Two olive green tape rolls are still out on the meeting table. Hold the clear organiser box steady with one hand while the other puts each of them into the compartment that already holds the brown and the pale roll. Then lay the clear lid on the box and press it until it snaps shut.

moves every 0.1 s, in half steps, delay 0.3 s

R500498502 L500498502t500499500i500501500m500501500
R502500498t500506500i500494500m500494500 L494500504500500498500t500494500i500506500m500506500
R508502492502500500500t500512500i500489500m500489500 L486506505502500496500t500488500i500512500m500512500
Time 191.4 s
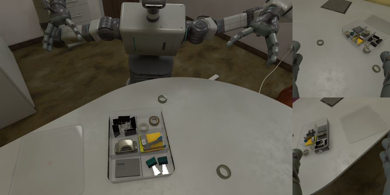C549 R414585398519552417404529496126t500425646i512574647m488574647e360628485 L589578374446545429419493558126t500575645i512426647m488426647e654598491

R513508483504498502500t500511500i500489500m500489500 L476514507504500494500t500489500i500511500m500511500
R521512475506496502500t500509499i500490499m500490499 L464520507504500492500t500491500i500511500m500511500
R527516467508496502500t500507500i500489500m500489500 L454526508504500488500t500493500i500511500m500511500
R530520461510496504500t500506500i500489500m500489500 L446532510505500486500t500494500i500511500m500511500
R532524459510496504500t500506500i500488500m500488500 L440536512507502486500t500494500i500511500m500511500
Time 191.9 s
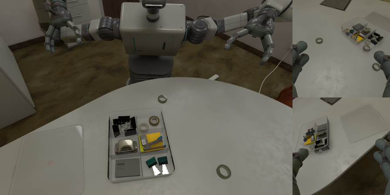C549 R417588394520555419404528495105t500438646i512560647m488560647e359625484 L584582375448549430419496558105t500562646i512440647m488440647e654597490

R534526457510496504500t500506500i500489500m500489500 L440536512507502486500t500494500i500511500m500511500
R532522459508496504500t500507500i500489500m500489500 L446532510505500486500t500493500i500511500m500511500
R525516469506496502500t500508500i500488500m500488500 L458526508506500490500t500492500i500511500m500511500
R521514477506498500500t500509500i500488500m500488500 L468522509504500492500t500491500i500512500m500512500e506558402
R521514475506498502500t500509500i500489500m500489500 L470522509504500492500t500491500i500511500m500511500e495590368
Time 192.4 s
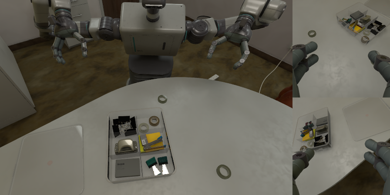C549 R426595382521563425403525494078t500448646i512543647m488543647e357611479 L569592377455560434419503558078t500552646i512457647m488457647e656596477

R527520467506496504500t500509500i500495500m500495500 L458528510506500490500t500491500i500505500m500505500
R532526459508496502500t500509500i500496500m500496500 L446536510505500486500t500491500i500504500m500504500
R534530455510496502500t500511500 L438540512505502484500t500492500i500501500m500501500
R532528457510494504500t500506499i500493499m500493499 L440538512507502484500t500494499i500507499m500507499
R534528457510494504500t500502500i500499500m500499500 L440540512507500484500t500498500i500501500m500501500
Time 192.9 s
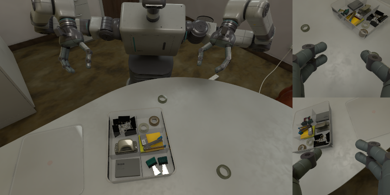C549 R433601373522569431403524493052t500461646i512531647m488531647e358599473 L558601379461567437419508559052t500539646i512469647m488469647e652615444

R534530457510496504500t500503500i500499500m500499500 L442542510505500486500t500497499i500501499m500501499
R536532456510496504500i500502500m500502500 L442544512505502486500t500497500i500498500m500498500
R536532456510496502500t500502500i500502500m500502500e524464443 L442544512507502486500t500497500
R534532459508496502500e528470441 L442542510507500486500e445486438
R534534457508496504500 L442544510507500486500e450476448
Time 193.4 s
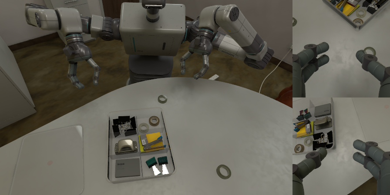C549 R442610360522577440403521491041t500469646i512527647m488527647e364584461 L542613381471575441422516560043t500532645i512472646m488472646e638618419

R534530459508494504500 L444542510505500486500e452470454
R532532459510496502500 L444544510505500486500e452468456
R530534461510496502500 L446544510506502488500e448468462
R531532463508496502500 L448542510508502488500e449472466
R527526467506496502500 L454538510506500490500e451474470
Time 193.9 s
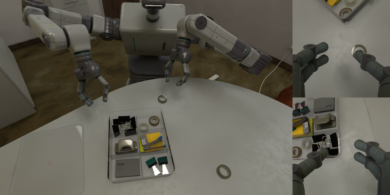C549 R452620348522583448403520489042t500470646i512529647m488529647e372576445 L526626383482582446424524561042t500530646i512471646m488471646e623610404

R523520473504498502500 L462530510504500492500e457482476
R515516483504498502500 L474522507504500494500e469494483
R512506490 L482512505502500496500e482492491
R506500498
R502498500500500500500
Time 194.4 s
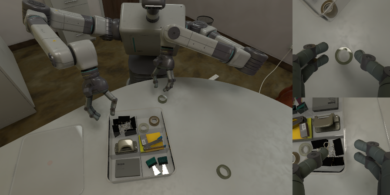C549 R458628340522586455402518488042t500470646i512529647m488529647e380574434 L515636385490586450427528563042t500530646i512471646m488471646e610604396

hold
R502498502
hold
hold
R500494504
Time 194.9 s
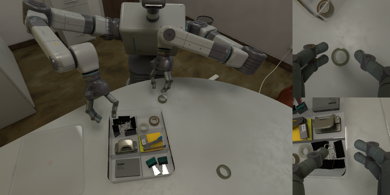C549 R459629339522586455403519488042t500470646i512529647m488529647e380573433 L514637385491586450427528563042t500530646i512471646m488471646e609603396

R502492504 L502494504
R502494504
hold
hold
R500512500t500502500i500499500m500499500 L500510500t500499500i500501500m500501500
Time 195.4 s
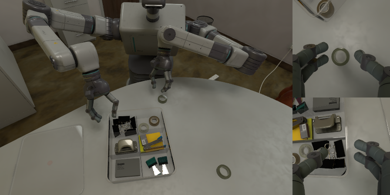C549 R459628339522586455403519487042t500470646i512529647m488529647e380573434 L514636386491586450427528563042t500530646i512471646m488471646e609602396

R500528500t500505500i500495500m500495500 L500524500t500493500i500507500m500507500
R500536500t500505500 L500536500502502500500t500488500i500512500m500512500
R500532500t500505500i500495500m500495500 L500542500t500491500i500508500m500508500
R502528502t500504499 L500538500t500493498i500505499m500505499
R502524502t500510497i500493498m500493498 L500530502t500498500i500502500m500502500
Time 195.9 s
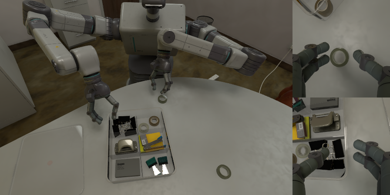C549 R459634339522586455403519488035t500473646i512526647m488526647e380574433 L514642385491587451428528563030t500524646i512477647m488477647e610605396

R500522504t500502500i500498500m500498500 L500526502t500496499i500503499m500503499
R500522502t500498501 L500522502t500488496i500510497m500510497
R502518502i500502501m500502501 L500518502t500501500i500499500m500499500
R502516502 L502514502t500495498i500504499m500504499
R500508502 L502506502t500505503i500498502m500498502
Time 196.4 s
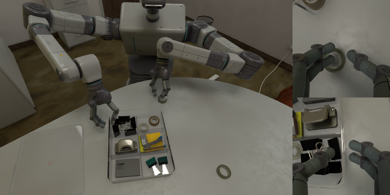C549 R459642339522586455403519487025t500479645i512521646m488521646e380576432 L514651385490587451428528564013t500514644i512485645m488485645e610610396

hold
Lt500504502
Lt500504501
hold
Lt500504501
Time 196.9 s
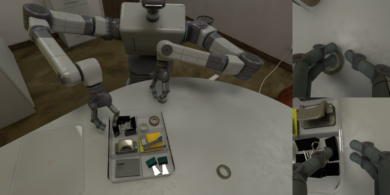C549 R459644339522586455403519487028t500477646i512522647m488522647e380577431 L514653385490587451428528564014t500515645i512484647m488484647e611611396

hold
R502498500 Lt500505502
hold
Lt500505502
R500496502
L500500502t500505502
Rt500505500i500495500m500495500 Lt500497501i500505500m500505500
Lt500496501
Rt500505500i500495500m500495500 Lt500496500i500505500m500505500
Rt500505500i500495500m500495500 Lt500495500i500505500m500505500
Rt500505500i500495500m500495500 Lt500495500i500505500m500505500
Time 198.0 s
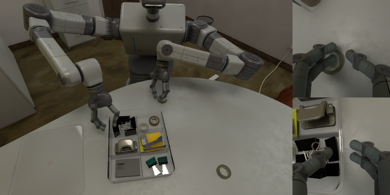C549 R459644338522586455403519487024t500479646i512520647m488520647e380577431 L514653385490587451428528564011t500514645i512486647m488486647e611611396

Rt500505500i500495500m500495500 Lt500501500i500506500m500501500
Rt500505500i500495500m500495500 Lt500498499i500501499m500504498
Rt500505500i500495500m500495500 Lt500495498i500502498m500506497
Rt500505500i500495500m500495500 Lt500492496i500504497m500508496
Rt500501500i500494500m500494500 Lt500492496m500508497
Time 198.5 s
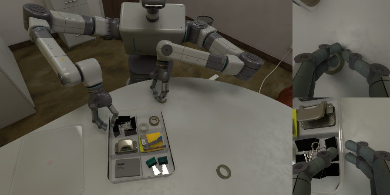C549 R459644338522586455403519487009t500487646i512513647m488513647e380577431 L514653385490587451428528564002t500510646i512494647m488489648e611611396

Rt500502499i500499499m500499499 Lt500494497i500502499
Rt500505497i500497498m500497498 Lt500497499i500499501m500506498
Rt500509496i500496497m500496497 Lt500498499i500498501
Rt500509496i500494497m500494497
Ri500495498 Lt500497499m500505498
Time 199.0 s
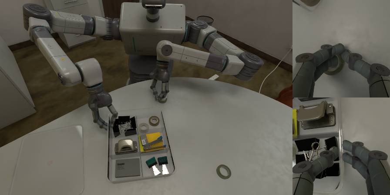C549 R459644338522586455403519487001t500490646i512508647m488508647e380577431 L514653385490587451428528564000t500509645i512497644m488489647e611611396

L500488502
L500472502
L502448502
L502426502
L496414490500492500500e486454495
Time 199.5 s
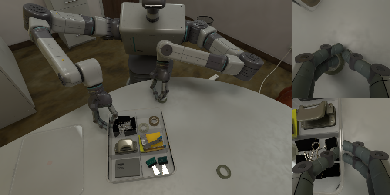C549 R459644338522586455403519487000t500491645i512507646m488507646e380577431 L514652385490587451428528564000t500510645i512495645m488490647e610609396

L489412470502480502500e476432495
L482434449502466502500e466426495
L475464427502452502500e450440490
L473490415504446504500e439456488
L472498411504444504500e435464489
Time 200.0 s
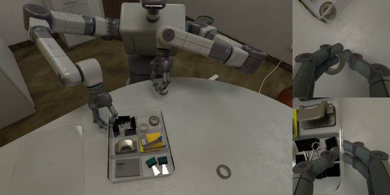C549 R459644338522586455403518487000t500491645i512507646m488508646e380577431 L512632380495587451421526556000t500509645i512495645m488490647e605594395

L472498409502442504500t500496498m500506498e425474487
L472500411502444504500t500495498i500501500m500507498e421478489
L477514425502454504500t500494497i500502499e434492491
L486534449500468502500t500493498m500508497
L493552474500482502500t500493497i500502499m500509496
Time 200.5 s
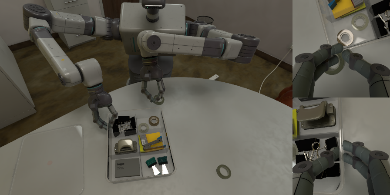C549 R459644338522586455403519487000t500491645i512507646m488508646e380577431 L505630357517589458403523510000t500509645i512495645m488490647e586583392

L500558492t500495498i500501500
L502550500t500498499i500499501m500507497
L502538504t500499500i500498501m500506498
L500528504
L502520502
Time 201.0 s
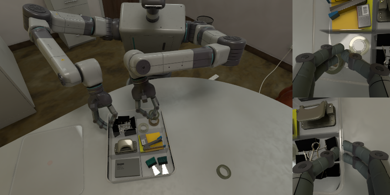C549 R459644338522586455403519487000t500491645i512507646m488508646e380577431 L502642346524590463403522489000t500508645i512497645m488489647e580588390

L502514502t500497499
hold
hold
hold
Lt500498499m500503499
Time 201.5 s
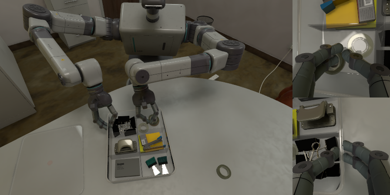C549 R459644338522586455403519487000t500491645i512507646m488508646e380577431 L502649347524590463403522490000t500510646i512495645m488490647e580591389

Lt500501500m500501500
Li500499500m500499500
Lt500502500i500498500m500498500
Lt500502500i500497500m500497500
Lt500503500i500496500m500497500
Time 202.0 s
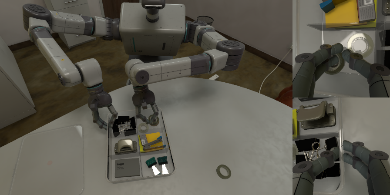C549 R459644338522586455403519487000t500491645i512507646m488508646e380577431 L502649347524590463403521490002t500511646i512495645m488489648e580591389

Lt500504500i500494501m500497500
Li500494501m500498499
Lm500499499
hold
hold
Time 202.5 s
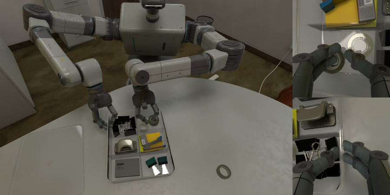C549 R459644338522586455403519487000t500491645i512507646m488508646e380577431 L502649347524590463403521490010t500515646i512490646m488486648e580591389

Li500499500
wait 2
L502488502
L502472502m500501500
L502450502
L502434502
L510426496498502500500
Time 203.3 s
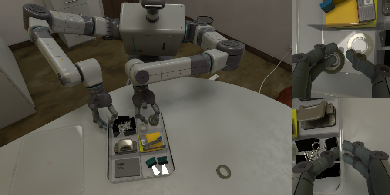C549 R459644338522586455403519487000t500491645i512507646m488508646e380577431 L502647347524590463403521490013t500516646i512486646m488485647e580590390

L523426487498508500500
L545446470498514498500
L566472451496522498500
L580490441494528498500
L584496439494530498500
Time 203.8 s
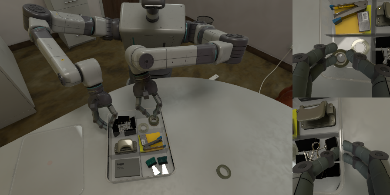C549 R459644338522586455403519487000t500491645i512507646m488508646e380577431 L505630344522590461403521494013t500516646i512486646m488486647e584583392

L584496441494528496500
L584498439496528496500
L584498439496530498500
L584498439494530498500
L584496441494528498500e549522520
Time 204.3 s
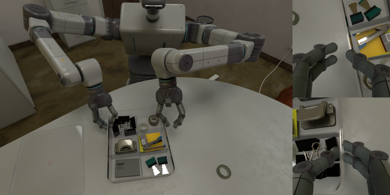C549 R459644338522586455403519487000t500491645i512507646m488508646e380577431 L526628328514587453405524517013t500516646i512486646m488486647e605587397

Rt500507497i500494497 L582496441494528498500e543520520
L582496439494530496500
L584498439494530496500
L576508445496526498500
L564526453496522498500
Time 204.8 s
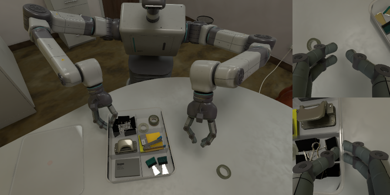C549 R459644338522586455403519487000t500491645i512507646m488508646e380577431 L549628310501585447413527542013t500516646i512486646m488486647e619592403

L541538470496516498500
L519538487
L504526500
hold
hold
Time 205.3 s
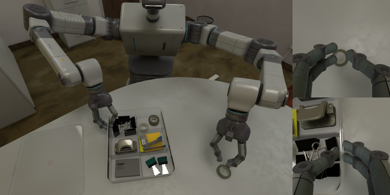C549 R459644338522587455403518487000t500491645i512507646m488508646e380577431 L565635297492583445424531557013t500516646i512486646m488486647e625599406

L500496502
hold
L500506502t500501500i500498500m500498500
L500522502
L502538500
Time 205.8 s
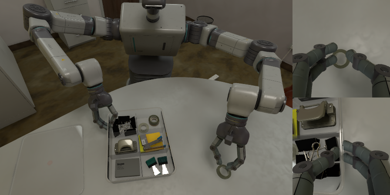C549 R459644338522587455403518487000t500491645i512507646m488508646e380577431 L565638297492583444424531557013t500516646i512486646m488486647e625600406

L502546500
L502542500
L500534502
L500524502
L498520502
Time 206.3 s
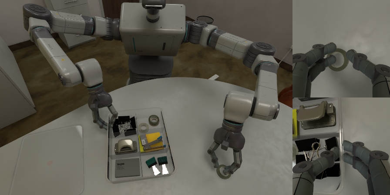C549 R459644338522587455403518487000t500491645i512507646m488508646e380577431 L565648297492583445424531557016t500517646i512484646m488484647e625604406

L500514502
hold
hold
Lt500502500
L502502502
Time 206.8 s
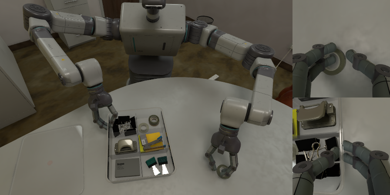C549 R459644338522586455403519487000t500491645i512507646m488508646e380577431 L565653297492583444424531557014t500516645i512484646m488484647e626606406

Lt500496500i500505500m500505500
Lt500497501
Lt500497501i500505500m500505500
Lt500497501i500505500m500505500
Lt500501501i500505500m500505500
Lt500501500i500506500m500501500
Li500506499m500500499
Lt500497499i500501499m500504498
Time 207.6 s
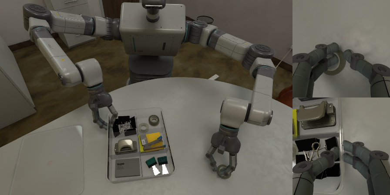C549 R459644338522587455403518487000t500491645i512507646m488508646e380577431 L565653297492583444424531557006t500511646i512488647m488489647e626606406

Lt500494498i500502498m500507497
Lt500491497i500504498m500509497
Li500504498m500510497
hold
hold
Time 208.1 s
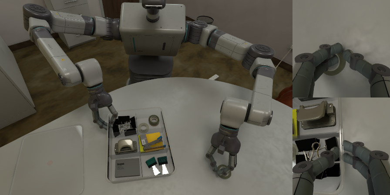C549 R459644338522587455403518487000t500491645i512507646m488508646e380577431 L565653297492583444424531557001t500510645i512494645m488489647e626606406

L500480502m500510496e492490494
L500460502
L498432502t500497499i500498501m500508497
L496414506500502500500t500499500i500497502m500507498
L483410517502510502500i500497501
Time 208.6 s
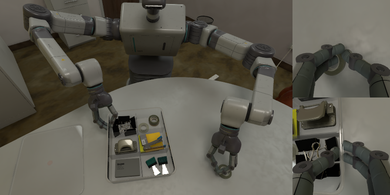C549 R459644338522587455403518487000t500491645i512507646m488508646e380577431 L565650297492583444424531557000t500509645i512497644m488489647e625604406

L465420527504522502500t500498499m500506498
L446450542506538502500
L428478557508550502500
L420496561508554502500t500496498
L416496561508554504500
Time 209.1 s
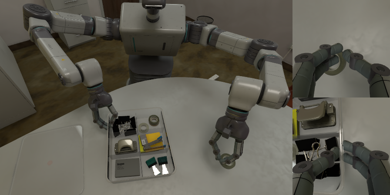C549 R459644338522586455403518487000t500491645i512507646m488508646e380577431 L558630302482584449434528570001t500511646i512494645m488490648e624598406

L418496561508554504500e479512483
L416496563508556504500t500497499
L416496561508554504500
L418498561510554504500
L418498559508554502500
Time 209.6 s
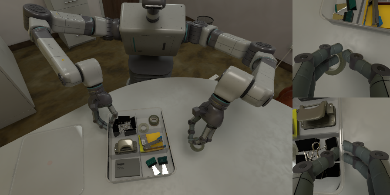C549 R459644338522587455403518487000t500491645i512507646m488508646e380577431 L535629319459587471477521595001t500510645i512494645m488490648e621601403

L416496559508554504500
L416498561508554504500
L418500559508552504500
L422506557508550502500e429508469
L436516547506542502500e437510477
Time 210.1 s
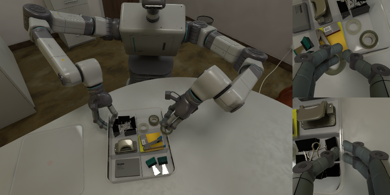C549 R459644338522587455403518487000t500491645i512507646m488508646e380577431 L512630336450586502526513596001t500511645i512494645m488490648e609605395

L459534532504528502500
L483550515502512502500
L496556506
L502550504
L504538502
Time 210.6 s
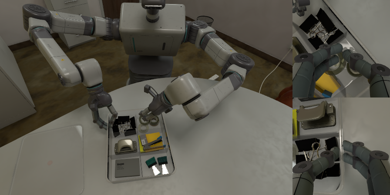C549 R459644338522586455403519487000t500491645i512507646m488508646e380577431 L497637346453585523556509582001t500511645i512494645m488490648e597609390

L502524502
L500510502
hold
hold
hold
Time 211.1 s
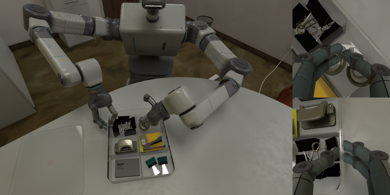C549 R459644338522586455403519487000t500491645i512507646m488508646e380577431 L497647347452585523556509582001t500511645i512494645m488490648e598614391

Lt500498499m500503499
Lt500499500m500501500
Lt500501500i500499500m500499500
Lt500502500i500498500m500498500
Lt500503500i500497500m500498500
Lt500503500i500496500m500497500
Lt500503500i500495501m500496500
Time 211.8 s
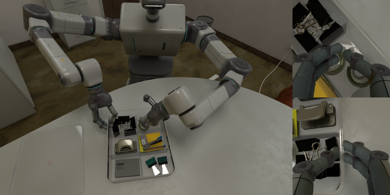C549 R459644338522586455403519487000t500491645i512507646m488508646e380577431 L497647347452585523556509582003t500512646i512494645m488489648e598614391

Lt500501500i500495501m500497499
Lm500499499
hold
Li500498501
hold
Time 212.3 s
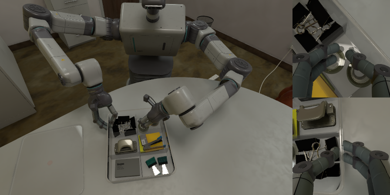C549 R459644338522586455403519487000t500491645i512507646m488508646e380577431 L497647347452585523556509582012t500515646i512488646m488485647e598614391

Li500499500
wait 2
Rt500503499i500497499m500497499 L502478502
Rt500501500i500499500m500499500 L502458502
Rt500499500i500501500m500501500 L502436502
Rt500498500i500502500m500502500 L506426504500496500500
Rt500498499i500502499m500502499 L524428505502482500500e518468507
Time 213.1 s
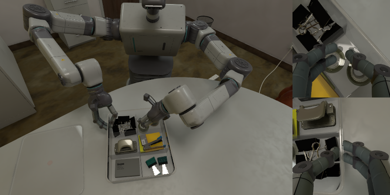C549 R459644338522586455403519487000t500491645i512508646m488508646e380577431 L497643346452585522556510582013t500515646i512486646m488485647e598612391

R502494502t500497500i500503500m500503500 L548438506502466500500
R502480504t500492500i500508500m500509500 L568456507502454502500
R502462504t500489500i500511500m500511500e504500496 L578474509502446502500
R500442502502502500500t500491500i500509500m500509500e504496498 L580482509504444502500
R492432502504506500500 L580482509504442502500
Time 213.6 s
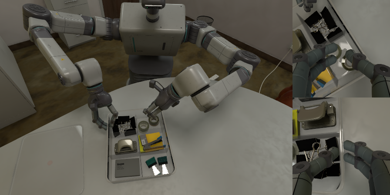C549 R459643339522586455403519487010t500486645i512513646m488513646e380576432 L506627347448585512535509593013t500515646i512486646m488485647e608605395

R468440503508520498500 L580480509504442502500
R444458504514536497500 L580480509504442502500
R428478503518546495500 L578482509504442500500
R422492501520550493500 L578482507504440500500e550486554
R420500501520550495500 L576482507504442502500e542484552
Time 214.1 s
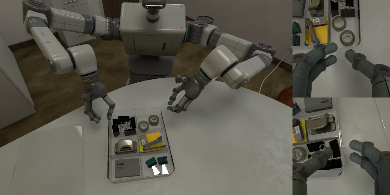C549 R452629339517589457402520503027t500477645i512522646m488521646e380573435 L528622348447584485481506598013t500515646i512486646m488485647e630603410

R420500503520552495500 L576482507504442502500
R422498503520552495500e500502498 L578480509502442500500
R422502503520550495500e502508492 L574482509504444500500
R422510501520550495500 L570484505504446502500
R420514501520552495500 L566484505504448500500
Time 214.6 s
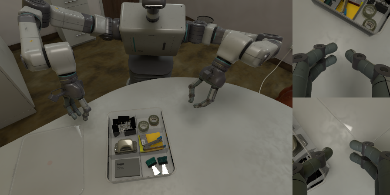C549 R430629339505595470417521552027t500477645i512522646m488522646e378572438 L550618349462584461432502573013t500515646i512486646m488485647e643600426

R418520503520552495500 L550486506502460500500
R422528505520550495500 L532488505500476500500
R430534503518544495500 L514494503500488500500
R440532500514536495500
R454524502510528498500 L500498502
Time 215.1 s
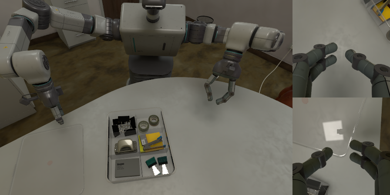C549 R408635340500599488453510588027t500477645i512522646m488522646e378574437 L565615350479584451408500540013t500515646i512486646m488485647e647599433

R470514503506518500500
R486504505504510500500
hold
hold
hold
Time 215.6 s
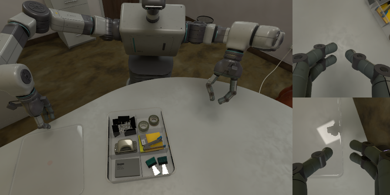C549 R397641340501600497475503597027t500477645i512522646m488522646e377576435 L566615350480585451408500538013t500515646i512486646m488485647e647599433

hold
R500498502 L500498502
R500500500 L500500502e496488498
Re506500488 L500500502502500500500e498482502
Re508492490 L500498502e498478504
R500502504e512482490 Le498476506
Re514476487 Le498470510
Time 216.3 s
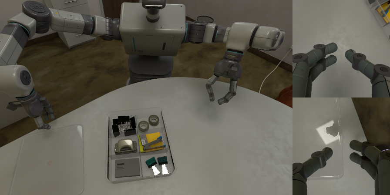C549 R397641340501600497475503597027t500477645i512522646m488522646e378576435 L566615350480585451408500539013t500515646i512486646m488485647e647597434

Re516470487 Le496460512
Re520466487 Le497456514
Re521470485 Le496456512
Re520474487 Le496458510
R500500500e520476487 L500500500e494460508
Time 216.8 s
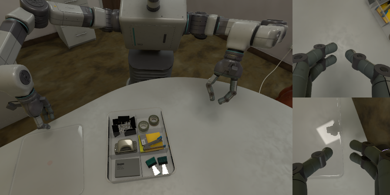C549 R397641340501600497475503597027t500477645i512522646m488522646e380568435 L566615350480585451408500539013t500515646i512486646m488485647e647588439

Re518478489 L500496502e494464506
R500494504e518482491 L500494504498500500500e494466504
R500498504e516488491 Le494474502
R500494502e512492494 L500494500
R500494502e510496494 Le496486498
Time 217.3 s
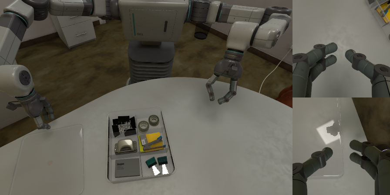C549 R397641340501600498475502597027t500477645i512522646m488522646e384560433 L566615350480585451408500539013t500515646i512486646m488485647e647577442

hold
hold
hold
hold
hold
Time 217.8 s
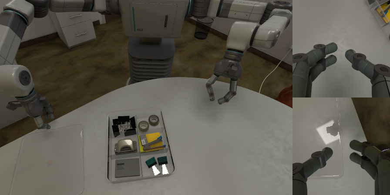C549 R397641340501600497475503597027t500477645i512522646m488522646e385558433 L566615350480585451408500539013t500515646i512486646m488485647e646574443

R500510502498500500500t500503500i500497500m500498500
R500526502t500505500i500495500m500496500
R498536502
R500536500t500504500i500496500m500496500
R500530502t500501500i500499500m500500501
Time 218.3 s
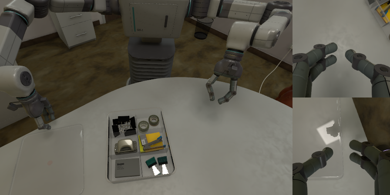C549 R397644340501600497475503597023t500480645i512519646m488520646e385559433 L566615350480585451408500539013t500515646i512486646m488485647e646574443

R500520502498498500500t500504499i500497499m500498500
R500516502t500501500i500499500
R500514504t500501500i500499500
Rt500504499i500497499m500496499
R500500502t500501500i500499500m500499500
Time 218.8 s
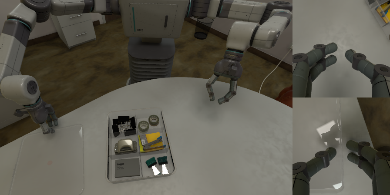C549 R397653340501600496474504596015t500484645i512515646m488517646e385563431 L566615350480585451408500539013t500515646i512486646m488485647e646574443

Rt500503499i500498499m500498499
Rt500497501i500501501m500500501
Rt500500501i500499501m500499501
R500496504t500502501i500497501m500497501
R500494502t500503501i500495500m500495500
R500494502t500504501i500495500m500494500
R498494504t500504500i500499500m500494500
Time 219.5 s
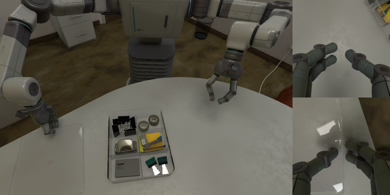C549 R397654340501600496474504596010t500487645i512513647m488514647e385563431 L566615350480585451408500539013t500515646i512486646m488485647e646574443

R492494512t500505500m500494500
R483496525500502500500t500502499i500498499m500498499
R472496539t500505498i500494498m500497498
R464496549t500507496i500492497m500494496
R458496558t500508496m500493497
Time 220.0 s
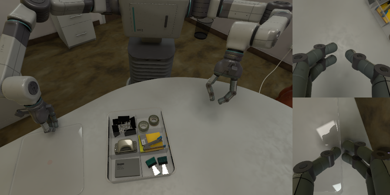C549 R395653342500600496474504597000t500491646i512510647m488508647e383562434 L566615350480585451408500539013t500515646i512486646m488485647e646574443

R454496562500502500500
R456496558e464510549
R464496551e470512541
R474498539i500495498
R483496525500502500500
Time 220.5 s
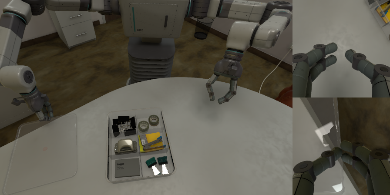C549 R384653357501600495475505597000t500493644i512507646m488507646e372561448 L566615350480585451408500539013t500515646i512486646m488485647e646574443

R491498514t500503499i500497499m500496498
hold
L502498502
hold
R502496502t500503499i500498499m500497499
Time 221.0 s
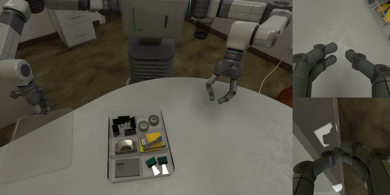C549 R379653363501600496476504597000t500493645i512507646m488507646e369562454 L566615350480585451408500539013t500515646i512486646m488485647e646574443

R502494500502498500500t500501500i500499500m500499500
R500492500502496500500t500499500i500501500m500501500
R500492502496496498500t500499500i500501500m500501500
R500494504488498496500t500498500i500502500m500502500
R498498506474500493500t500495500i500505500m500505500
R498500508464500489500t500489500i500511500m500510500
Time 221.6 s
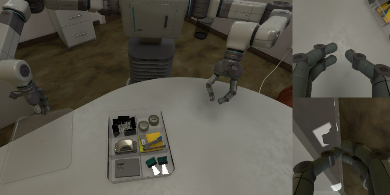C549 R380653362501600495474505597000t500492645i512507646m488508646e369562454 L566615350480585451408500539013t500515646i512486646m488485647e646574443

R496504512455500488500t500489500m500510500
R498504510449500486500i500508501
R500506510445500484500m500504500 L500498502
R500508508443500484500
R502510508441500484500
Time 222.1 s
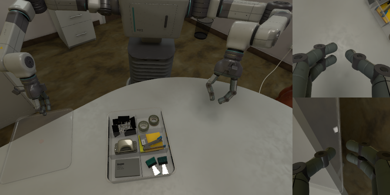C549 R379654363511592461476540588021t500480645i512518646m488518646e360573476 L566615350480585451408500539013t500515646i512486646m488485647e646574443

R502506506443500484500
R500504500449500486500
R498506494453502488500e522590547
R500506488456502490500
R507506480458500490500
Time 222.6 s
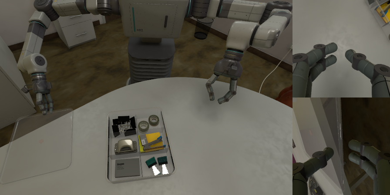C549 R379656363522558421485582556024t500479645i512520647m488520646e360595499 L566615350480585451408500539013t500515646i512486646m488485647e646574443

R517504473462500492500
R515502475470500493500
R509502480478500495500 L502498502
R505498486486500497500
R502498494492500498500
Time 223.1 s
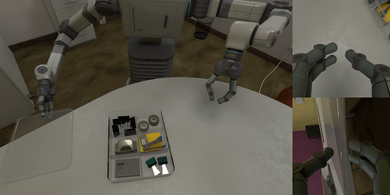C549 R381657357525525406494597524024t500479645i512520647m488520646e378633505 L566615350480585451408500539013t500515646i512486646m488485647e646574443

hold
hold
L502498502
hold
hold
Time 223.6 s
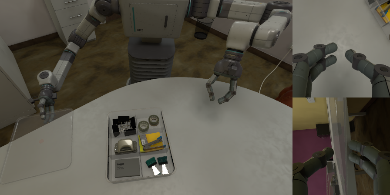C549 R382657354526518405496598517024t500479645i512520647m488520646e384641503 L566615350480585451408500539013t500515646i512486646m488485647e646574443

Rt500502500i500497500m500498500
Rt500504500i500495500m500495500 L500496502
Rt500504500i500495500
Rt500504500i500495500m500495500
Rt500504500i500495500m500495500
Rt500504500i500495500m500495500
Rt500504500i500495500m500495500
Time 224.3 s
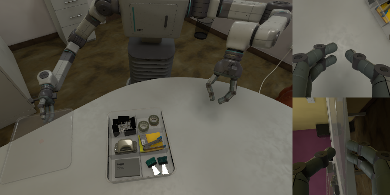C549 R382658355526518405496598517015t500483645i512515647m488515647e384641503 L566615350480585451408500539013t500515646i512486646m488485647e646574443

Rt500504500i500494500m500495500
Rt500504500i500494500m500495500
Rt500504500m500495500
Rt500504500i500499499m500496500
Rt500504498i500495497m500496498
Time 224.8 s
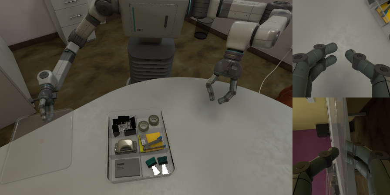C549 R382658355526518405496598517001t500489645i512508647m488508647e384641503 L566615350480585451408500539013t500515646i512486646m488485647e646574443

Rt500513493i500487494m500489494
Rt500521487i500480490m500482490
Rt500523486i500479489m500481489
R502494502m500481490
R502482502
R500466502498500500500
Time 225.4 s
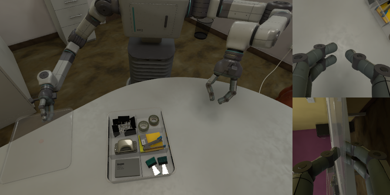C549 R382658355526518405496598517000t500492644i512505646m488505646e384641503 L566615350480585451408500539013t500515646i512486646m488485647e646574443

R500450502496500500500
R502438502494500498500
R502424502490500498500
R500414502486500497500
R500408502484500495500
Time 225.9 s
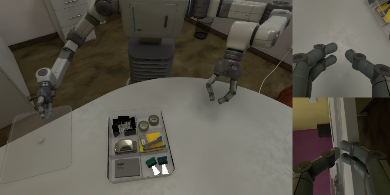C549 R382650354525516405496599516000t500492644i512505646m488505646e381637504 L566615350480585451408500539013t500515646i512486646m488485647e646574443

R504410504486500489500
R510414504491502476500i500481490
R518420505498502460500
R522434507506502450500
R524452507510500448500
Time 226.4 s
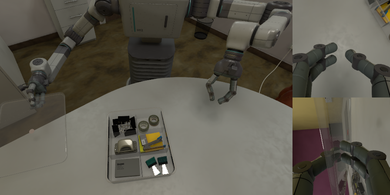C549 R382627355526504403503600505000t500491645i512504646m488505646e379634505 L566615350480585451408500539013t500515646i512486646m488485647e646574443

R526458507512500443500
R528460507514502443500
R530460507514502443500
R532464509512500445500t500524486i500482491m500482491
R538468510512500445500
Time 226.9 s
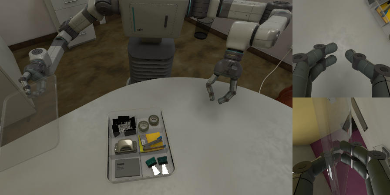C549 R388613356525499403550586512000t500491645i512504646m488505646e372624507 L566615350480585451408500539013t500515646i512486646m488485647e646574443

R544470510512502443500
R548476510512502445500
R555480512512500443500
R561482514512500443500e510522488
R563484514512502445500e517536485
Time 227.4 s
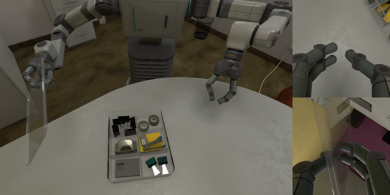C549 R399604357523499403586547520000t500492645i512504646m488505646e369618507 L566615350480585451408500539013t500515646i512486646m488485647e646574443

R565484513512502443500
R563486514512502443500
R565486513512502443500
R567486513510502446500
R571490515510502444500i500483492m500481489
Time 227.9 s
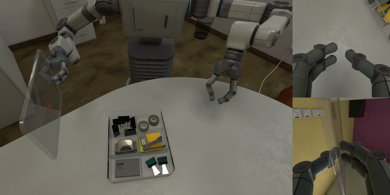C549 R415601360521499402597493521000t500492644i512504646m488505646e374628504 L566615350480585451408500539013t500515646i512486646m488485647e646574443

R573492515510500446500
R579496517510500446500
R583500517510502446500t500522487i500481490m500480489
R585504517508502450500
R587506517508500454500
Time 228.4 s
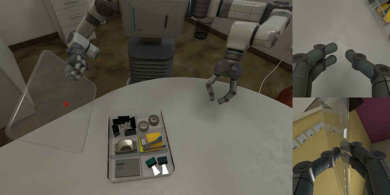C549 R435599364519499402580443516000t500493644i512505647m488506646e391647496 L566615350480585451408500539013t500515646i512486646m488485647e646574443

R587508517508500454500
R583508517506502454500
R583508517506502454500
R583508515506502456500
R581508515506500456500
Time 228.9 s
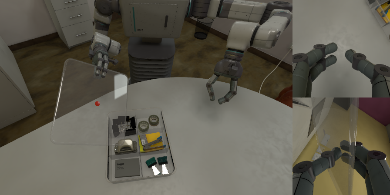C549 R458601368517499401545411508000t500493644i512506647m488506646e426664493 L566615350480585451408500539013t500515646i512486646m488485647e646574443

R571508515506500460500
R553504512505502470500e569492521
R534502509501500480500e524498503
R516500505500500488500e502502496
R502500502500500496500e498500494
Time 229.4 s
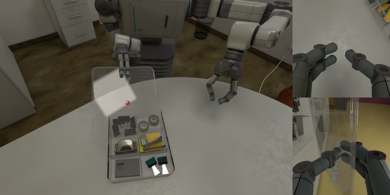C549 R480604371515500401507400501000t500493644i512506647m488506647e457664501 L566615350480585451408500539013t500515646i512486646m488485647e646574443

R498496502e498498494
Rt500521488i500479489m500479488
hold
hold
R496498502
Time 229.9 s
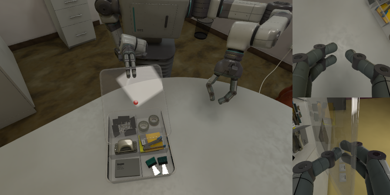C549 R483605372514500401500400500000t500493644i512506647m488506647e457664501 L566615350480585451408500539013t500515646i512486646m488485647e646574443

hold
hold
hold
R496512504502502500500
R496528506504506500500
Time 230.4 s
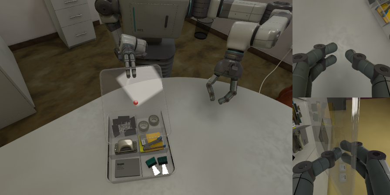C549 R483605372514500401500400500000t500493644i512506647m488506647e457664501 L566615350480585451408500539013t500515646i512486646m488485647e646574443

R498536508506504500500
R498540506508502502500
R496544504508500502500
R498542504510500500500
R498542506510500500500
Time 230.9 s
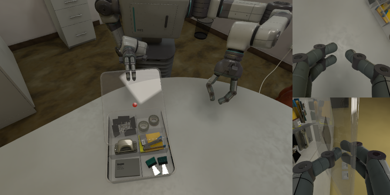C549 R483611373512504401500400496000t500493644i512506647m488506647e458663507 L566615350480585451408500539013t500515646i512486646m488485647e646574443

R498540506510500502500
R498542506512500502500
R498542504512500502500
R498542504510500502500
R498542506510500500500
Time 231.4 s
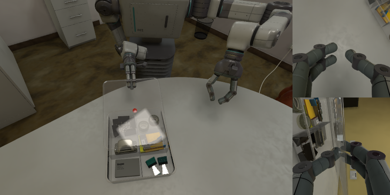C549 R482624374512513402502401487000t500492644i512505647m488505646e457662512 L566615350480585451408500539013t500515646i512486646m488485647e646574443

R498540506510500500500
R498540502510500502500
R500528492508500502500
R501514482506500500500m500482490
R501504478
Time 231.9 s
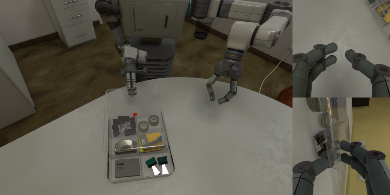C549 R482636374511523403502403478000t500491645i512505647m488505646e456661515 L566615350480585451408500539013t500515646i512486646m488485647e646574443

R501498480
R500498490
hold
R498498500
hold
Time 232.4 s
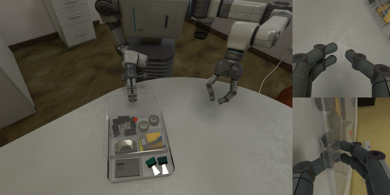C549 R483639370511526404502403475000t500491645i512504646m488504645e457663510 L566615350480585451408500539013t500515646i512486646m488485647e646574443

hold
R500496494500496500500
R499494486500494500500
R499496482
R501496482
R501500486
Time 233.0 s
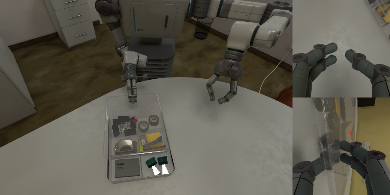C549 R483639368513525404503403475000t500491645i512504646m488504645e455663508 L566615350480585451408500539013t500515646i512486646m488485647e646574443

R502504490
R504506498
R506504502502502500500m500483491
R506502502
R502500502
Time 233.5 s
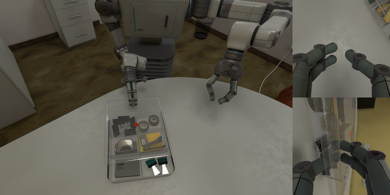C549 R484640364514525404503403475000t500491645i512505647m488504645e456664504 L566615350480585451408500539013t500515646i512486646m488485647e646574443

hold
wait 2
R498498500
R498498498500498500500
R498498498
R498498498502498502500t500524486m500484492
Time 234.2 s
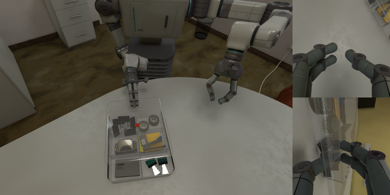C549 R485641364513526404503403474000t500491645i512505647m488504645e457664504 L566615350480585451408500539013t500515646i512486646m488485647e646574443

R498498500502498502500
hold
hold
R500498502
R502498502
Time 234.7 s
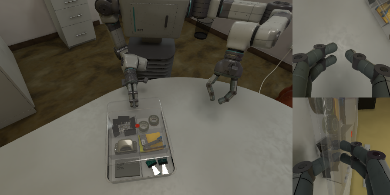C549 R485641363515526404504403475000t500491645i512505647m488504645e456664503 L566615350480585451408500539013t500515646i512486646m488485647e646574443

hold
R502498502500498500500
hold
hold
Rt500519490i500485493m500488495 Lt500497500i500502500m500503500
R500500502500500500500t500507497i500495498m500496498 Lt500494500i500504500m500506500
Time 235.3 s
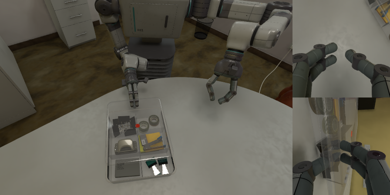C549 R485641363515525404504403475000t500491645i512505647m488504645e456664503 L566615350480585451408500539013t500515646i512486646m488485647e646574443

R500504502t500499500i500501500m500501500 Li500504500
R498506502t500499500i500501500m500501500 L496496502t500494500i500505500m500506500
R498508500t500498500i500501500m500501500 L484498497502494504500t500495500i500505500m500506500
R498508500t500498499i500501499m500501499 L468500489504486508500i500505500
R498506500t500494499i500506499m500505499 L445502478509478514500i500505500
R496504504t500491500i500511499m500510500 L427502471511470518500t500493497i500504498m500506497
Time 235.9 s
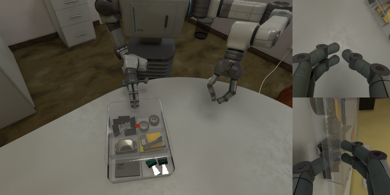C549 R485642363515525404504403475001t500489646i512508647m488507646e456664504 L566615350480585451408500538000t500508646i512491646m488492647e646574442

R493502516504502500500t500494501i500511499m500511501 L413504465515462521500t500487494i500508496m500510495
R489498532508502502500m500510501 L404502464515460523500t500482490i500512494m500514493e433490427
R488494547510504502500i500501500m500503500 L402502464515458525500t500485492i500511495e427490431
R488492553512504502500m500499500e495494528 L402502464515456525500t500493496i500505498m500507497
R491482536508502502500m500497500 L404504464515458525500t500499499i500500499m500502499
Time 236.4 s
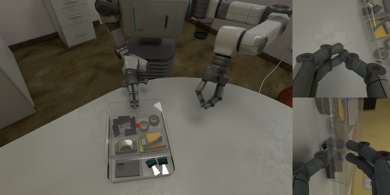C549 R484644365514527405504404473021t500481646i512519646m488518646e455663507 L548617342479587455402482511000t500503645i512496646m488496646e632572425

R495472516504502500500i500498500 L402506462513458526500t500501500i500498500m500500501
R498474492 L402506462513458526500m500501500
R501480476500500500500 L402504462515458525500t500499499i500500501
R503490466 L404504462515458525500i500501500
R504492460 L404506464513458526500
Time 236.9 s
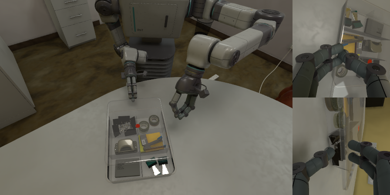C549 R482640374512534407504406466021t500481646i512518646m488518646e456663509 L521619332475587458413461469000t500504645i512495645m488496647e610572409

R504496462 L419516469511464522500
R505496466 L433528477509470518500i500501500
R503496476e494504460 L459538486504480512500
R501494484e485506467 L482542495502492506500
R502494490e481504471 L494540500e490518498
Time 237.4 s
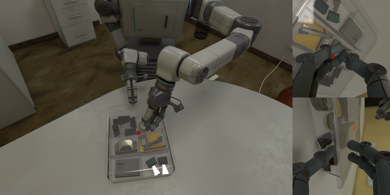C549 R484638364512534407504406466020t500481646i512518646m488518646e458664498 L497623321471587460441451435000t500504644i512495646m488496647e587576401

R502494492e481502475 L498528502
R502496496e487500482 L500514502
L500504504500500500500
hold
Rt500501499
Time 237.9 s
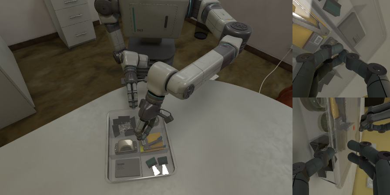C549 R484637359512534407504406466021t500480646i512518646m488518646e454665492 L493633320470587460448450431000t500504644i512495646m488496647e585580401

L500500502
L500510502
L500520502
L500522502
L500520502
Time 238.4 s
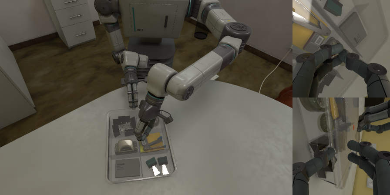C549 R484637359512534407504406466020t500481645i512518646m488518646e454665492 L493635320470587460448450431000t500504644i512495646m488496647e585580401

L500520502
R498500500 L500524502
L498528500m500498501
L498532500t500497499
L498534500m500496502
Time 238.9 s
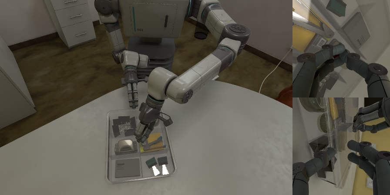C549 R484637359512534407504406466019t500481645i512518646m488518646e454665492 L493638320470586460448450431000t500506645i512499644m488500644e585582401

L500536500
L500538500t500487494i500501500m500501500
L498540500t500489495i500498501m500499501
L498542498t500492497i500495502m500496502
hold
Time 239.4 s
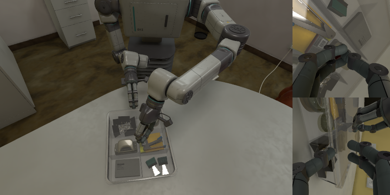C549 R484637359512534407504406466019t500481645i512518646m488518646e454665492 L493639320469586460448449431000t500508645i512502643m488503643e585583401

L500544500
Lt500492498m500497502
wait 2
R498504500t500493500i500506500m500506500
R498512500i500507500m500507500
R500514496
R500512490t500497500
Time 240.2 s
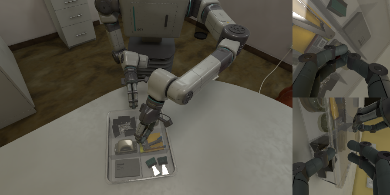C549 R484638359512534407504406466022t500480645i512519646m488519646e454665492 L493639320469586459448449431000t500507645i512502643m488503643e585583401

R499506486
R499502486
R500500490
hold
R500498498
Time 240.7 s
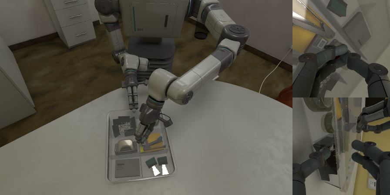C549 R484641357512534407504406466034t500474645i512525646m488525646e454665491 L493639320469586459448449431000t500507646i512502643m488503643e585583401

hold
Rt500500501
hold
R500500496
Rt500501500
R500500494
L498544500
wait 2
L500544502
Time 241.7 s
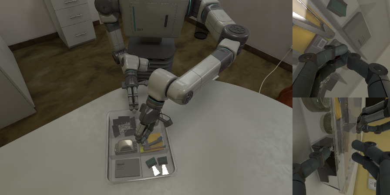C549 R485641357512535407504406466035t500473646i512525646m488525646e454665491 L493639320469586459448449431000t500507646i512502643m488503643e585583401

L500546504
Rt500502500 L500546506
L500546508
L500546510
L500548512
L500548512
L501546514504500496500
hold
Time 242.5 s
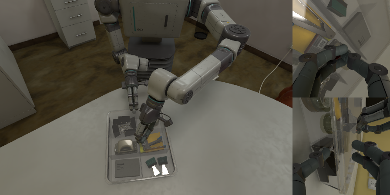C549 R485641357512535407504406465035t500473646i512525646m488525646e454665491 L493639320469585459449448432000t500508646i512502643m488504643e586583401

L501548514
Rt500503500
hold
hold
hold
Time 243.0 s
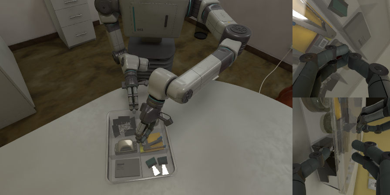C549 R485641357512535407504406465035t500473646i512525646m488525646e454665491 L493639321469585458449447432000t500509647i512504642m488505643e587583401

L499548514
L499548516
L499548518
L499548518
L499548518
L499548516
L499542514t500489496
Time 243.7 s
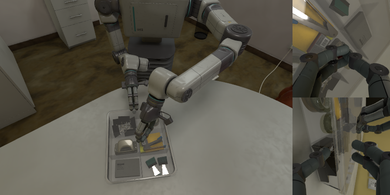C549 R485641357512535407504406465034t500473646i512525646m488525646e454665491 L493639322469585458449447432000t500511647i512504642m488505643e587583401

L499544514
L499546514
hold
Rt500503499
L498546510
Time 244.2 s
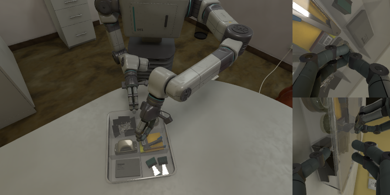C549 R485641357512535407504406465034t500474646i512525646m488525646e454665491 L493640323469585457449447432000t500510647i512504642m488504643e588583401

hold
hold
hold
hold
hold
hold
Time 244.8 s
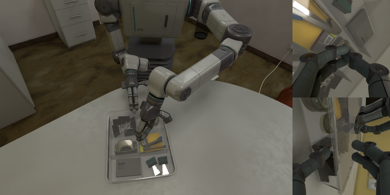C549 R485641357512535407504406466034t500474645i512525646m488525646e454665491 L493640324469585458449447432000t500511647i512504642m488504643e588583401

hold
hold
Rt500504500
hold
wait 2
Re479502487
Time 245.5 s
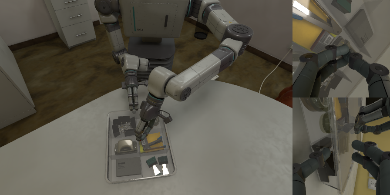C549 R485641357512535407504406466034t500474646i512525646m488525646e454665491 L493640324469585458449447432000t500511647i512504642m488505643e588583401

Rt500503500e459504480
Re453502478
R498496504t500497500i500506500m500506500e463502487 L500526506504500498500t500491497i500491504m500492503
R497492522500500500500t500493500i500508500m500508500e478502507 L500490504502500500500t500504499i500481505m500483504
R496482540502500500500t500492499 L502456504500500500500t500516499i500468505m500470504
R494466554502500500500t500494500 L506426510t500523499m500467503
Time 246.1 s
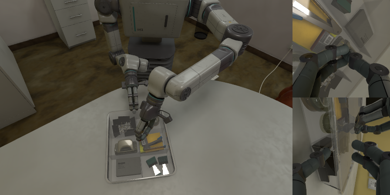C549 R485641357512535407504406466034t500474646i512525646m488525646e446666488 L493640324469585458449447432000t500511647i512504642m488504643e588583401

R494458558506500502500 L513420529t500519499i500477501m500477501
R494454552508500502500t500499500 L522438553t500511499i500488500m500487500
R496452546510500502500 L533454567
R496450542512500502500 L539466577500500500500i500498500
R496448542512500502500 L541472584
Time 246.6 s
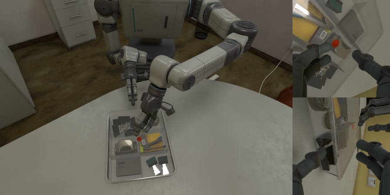C549 R483633368511538408505407462050t500466646i512533646m488533646e445666493 L495626328468585457449447432043t500531646i512471647m488471647e595576403

R494448542512500502500 L541472586
R496454538512500502500 L539474583e551482528
R495462530510500502500 L535476577
R497476520e531494485 L529482563
Re524498497 L520488545
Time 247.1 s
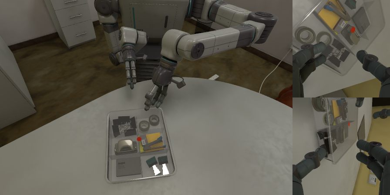C549 R482620380511547413506412453050t500466645i512533646m488533646e453665485 L506617349468584457450446432050t500534645i512467647m488467647e613570411

R498498502 L511492528
hold
hold
hold
hold
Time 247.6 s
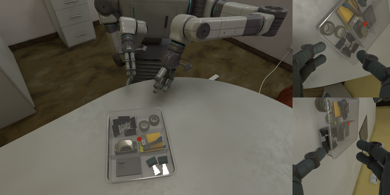C549 R482616383511551414507414450050t500466645i512533646m488533646e458664483 L512613362468585457450447432050t500534645i512467647m488467647e620569415

R500500502
hold
R500500504 L496500502
hold
L498500502
hold
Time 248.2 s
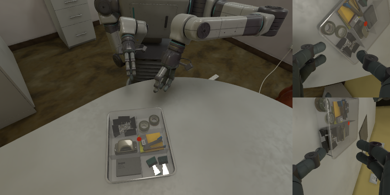C549 R482616384511550414506414450050t500466645i512533646m488533646e458664483 L512613362468585457449447432050t500534645i512467647m488467647e619569415

hold
hold
hold
hold
hold
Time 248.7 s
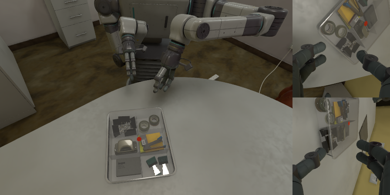C549 R482616384511550414506414450050t500466645i512533646m488533646e458665483 L512613362468585457449447432050t500534645i512467647m488467647e619569415

hold
hold
hold
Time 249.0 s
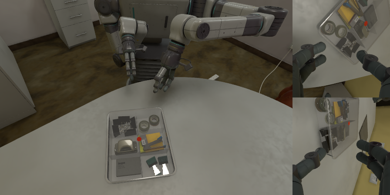C549 R482616384511550414506414450050t500466645i512533646m488533646e457665483 L512613362468585457449447432050t500534645i512467647m488467647e619569415

L498498502
done
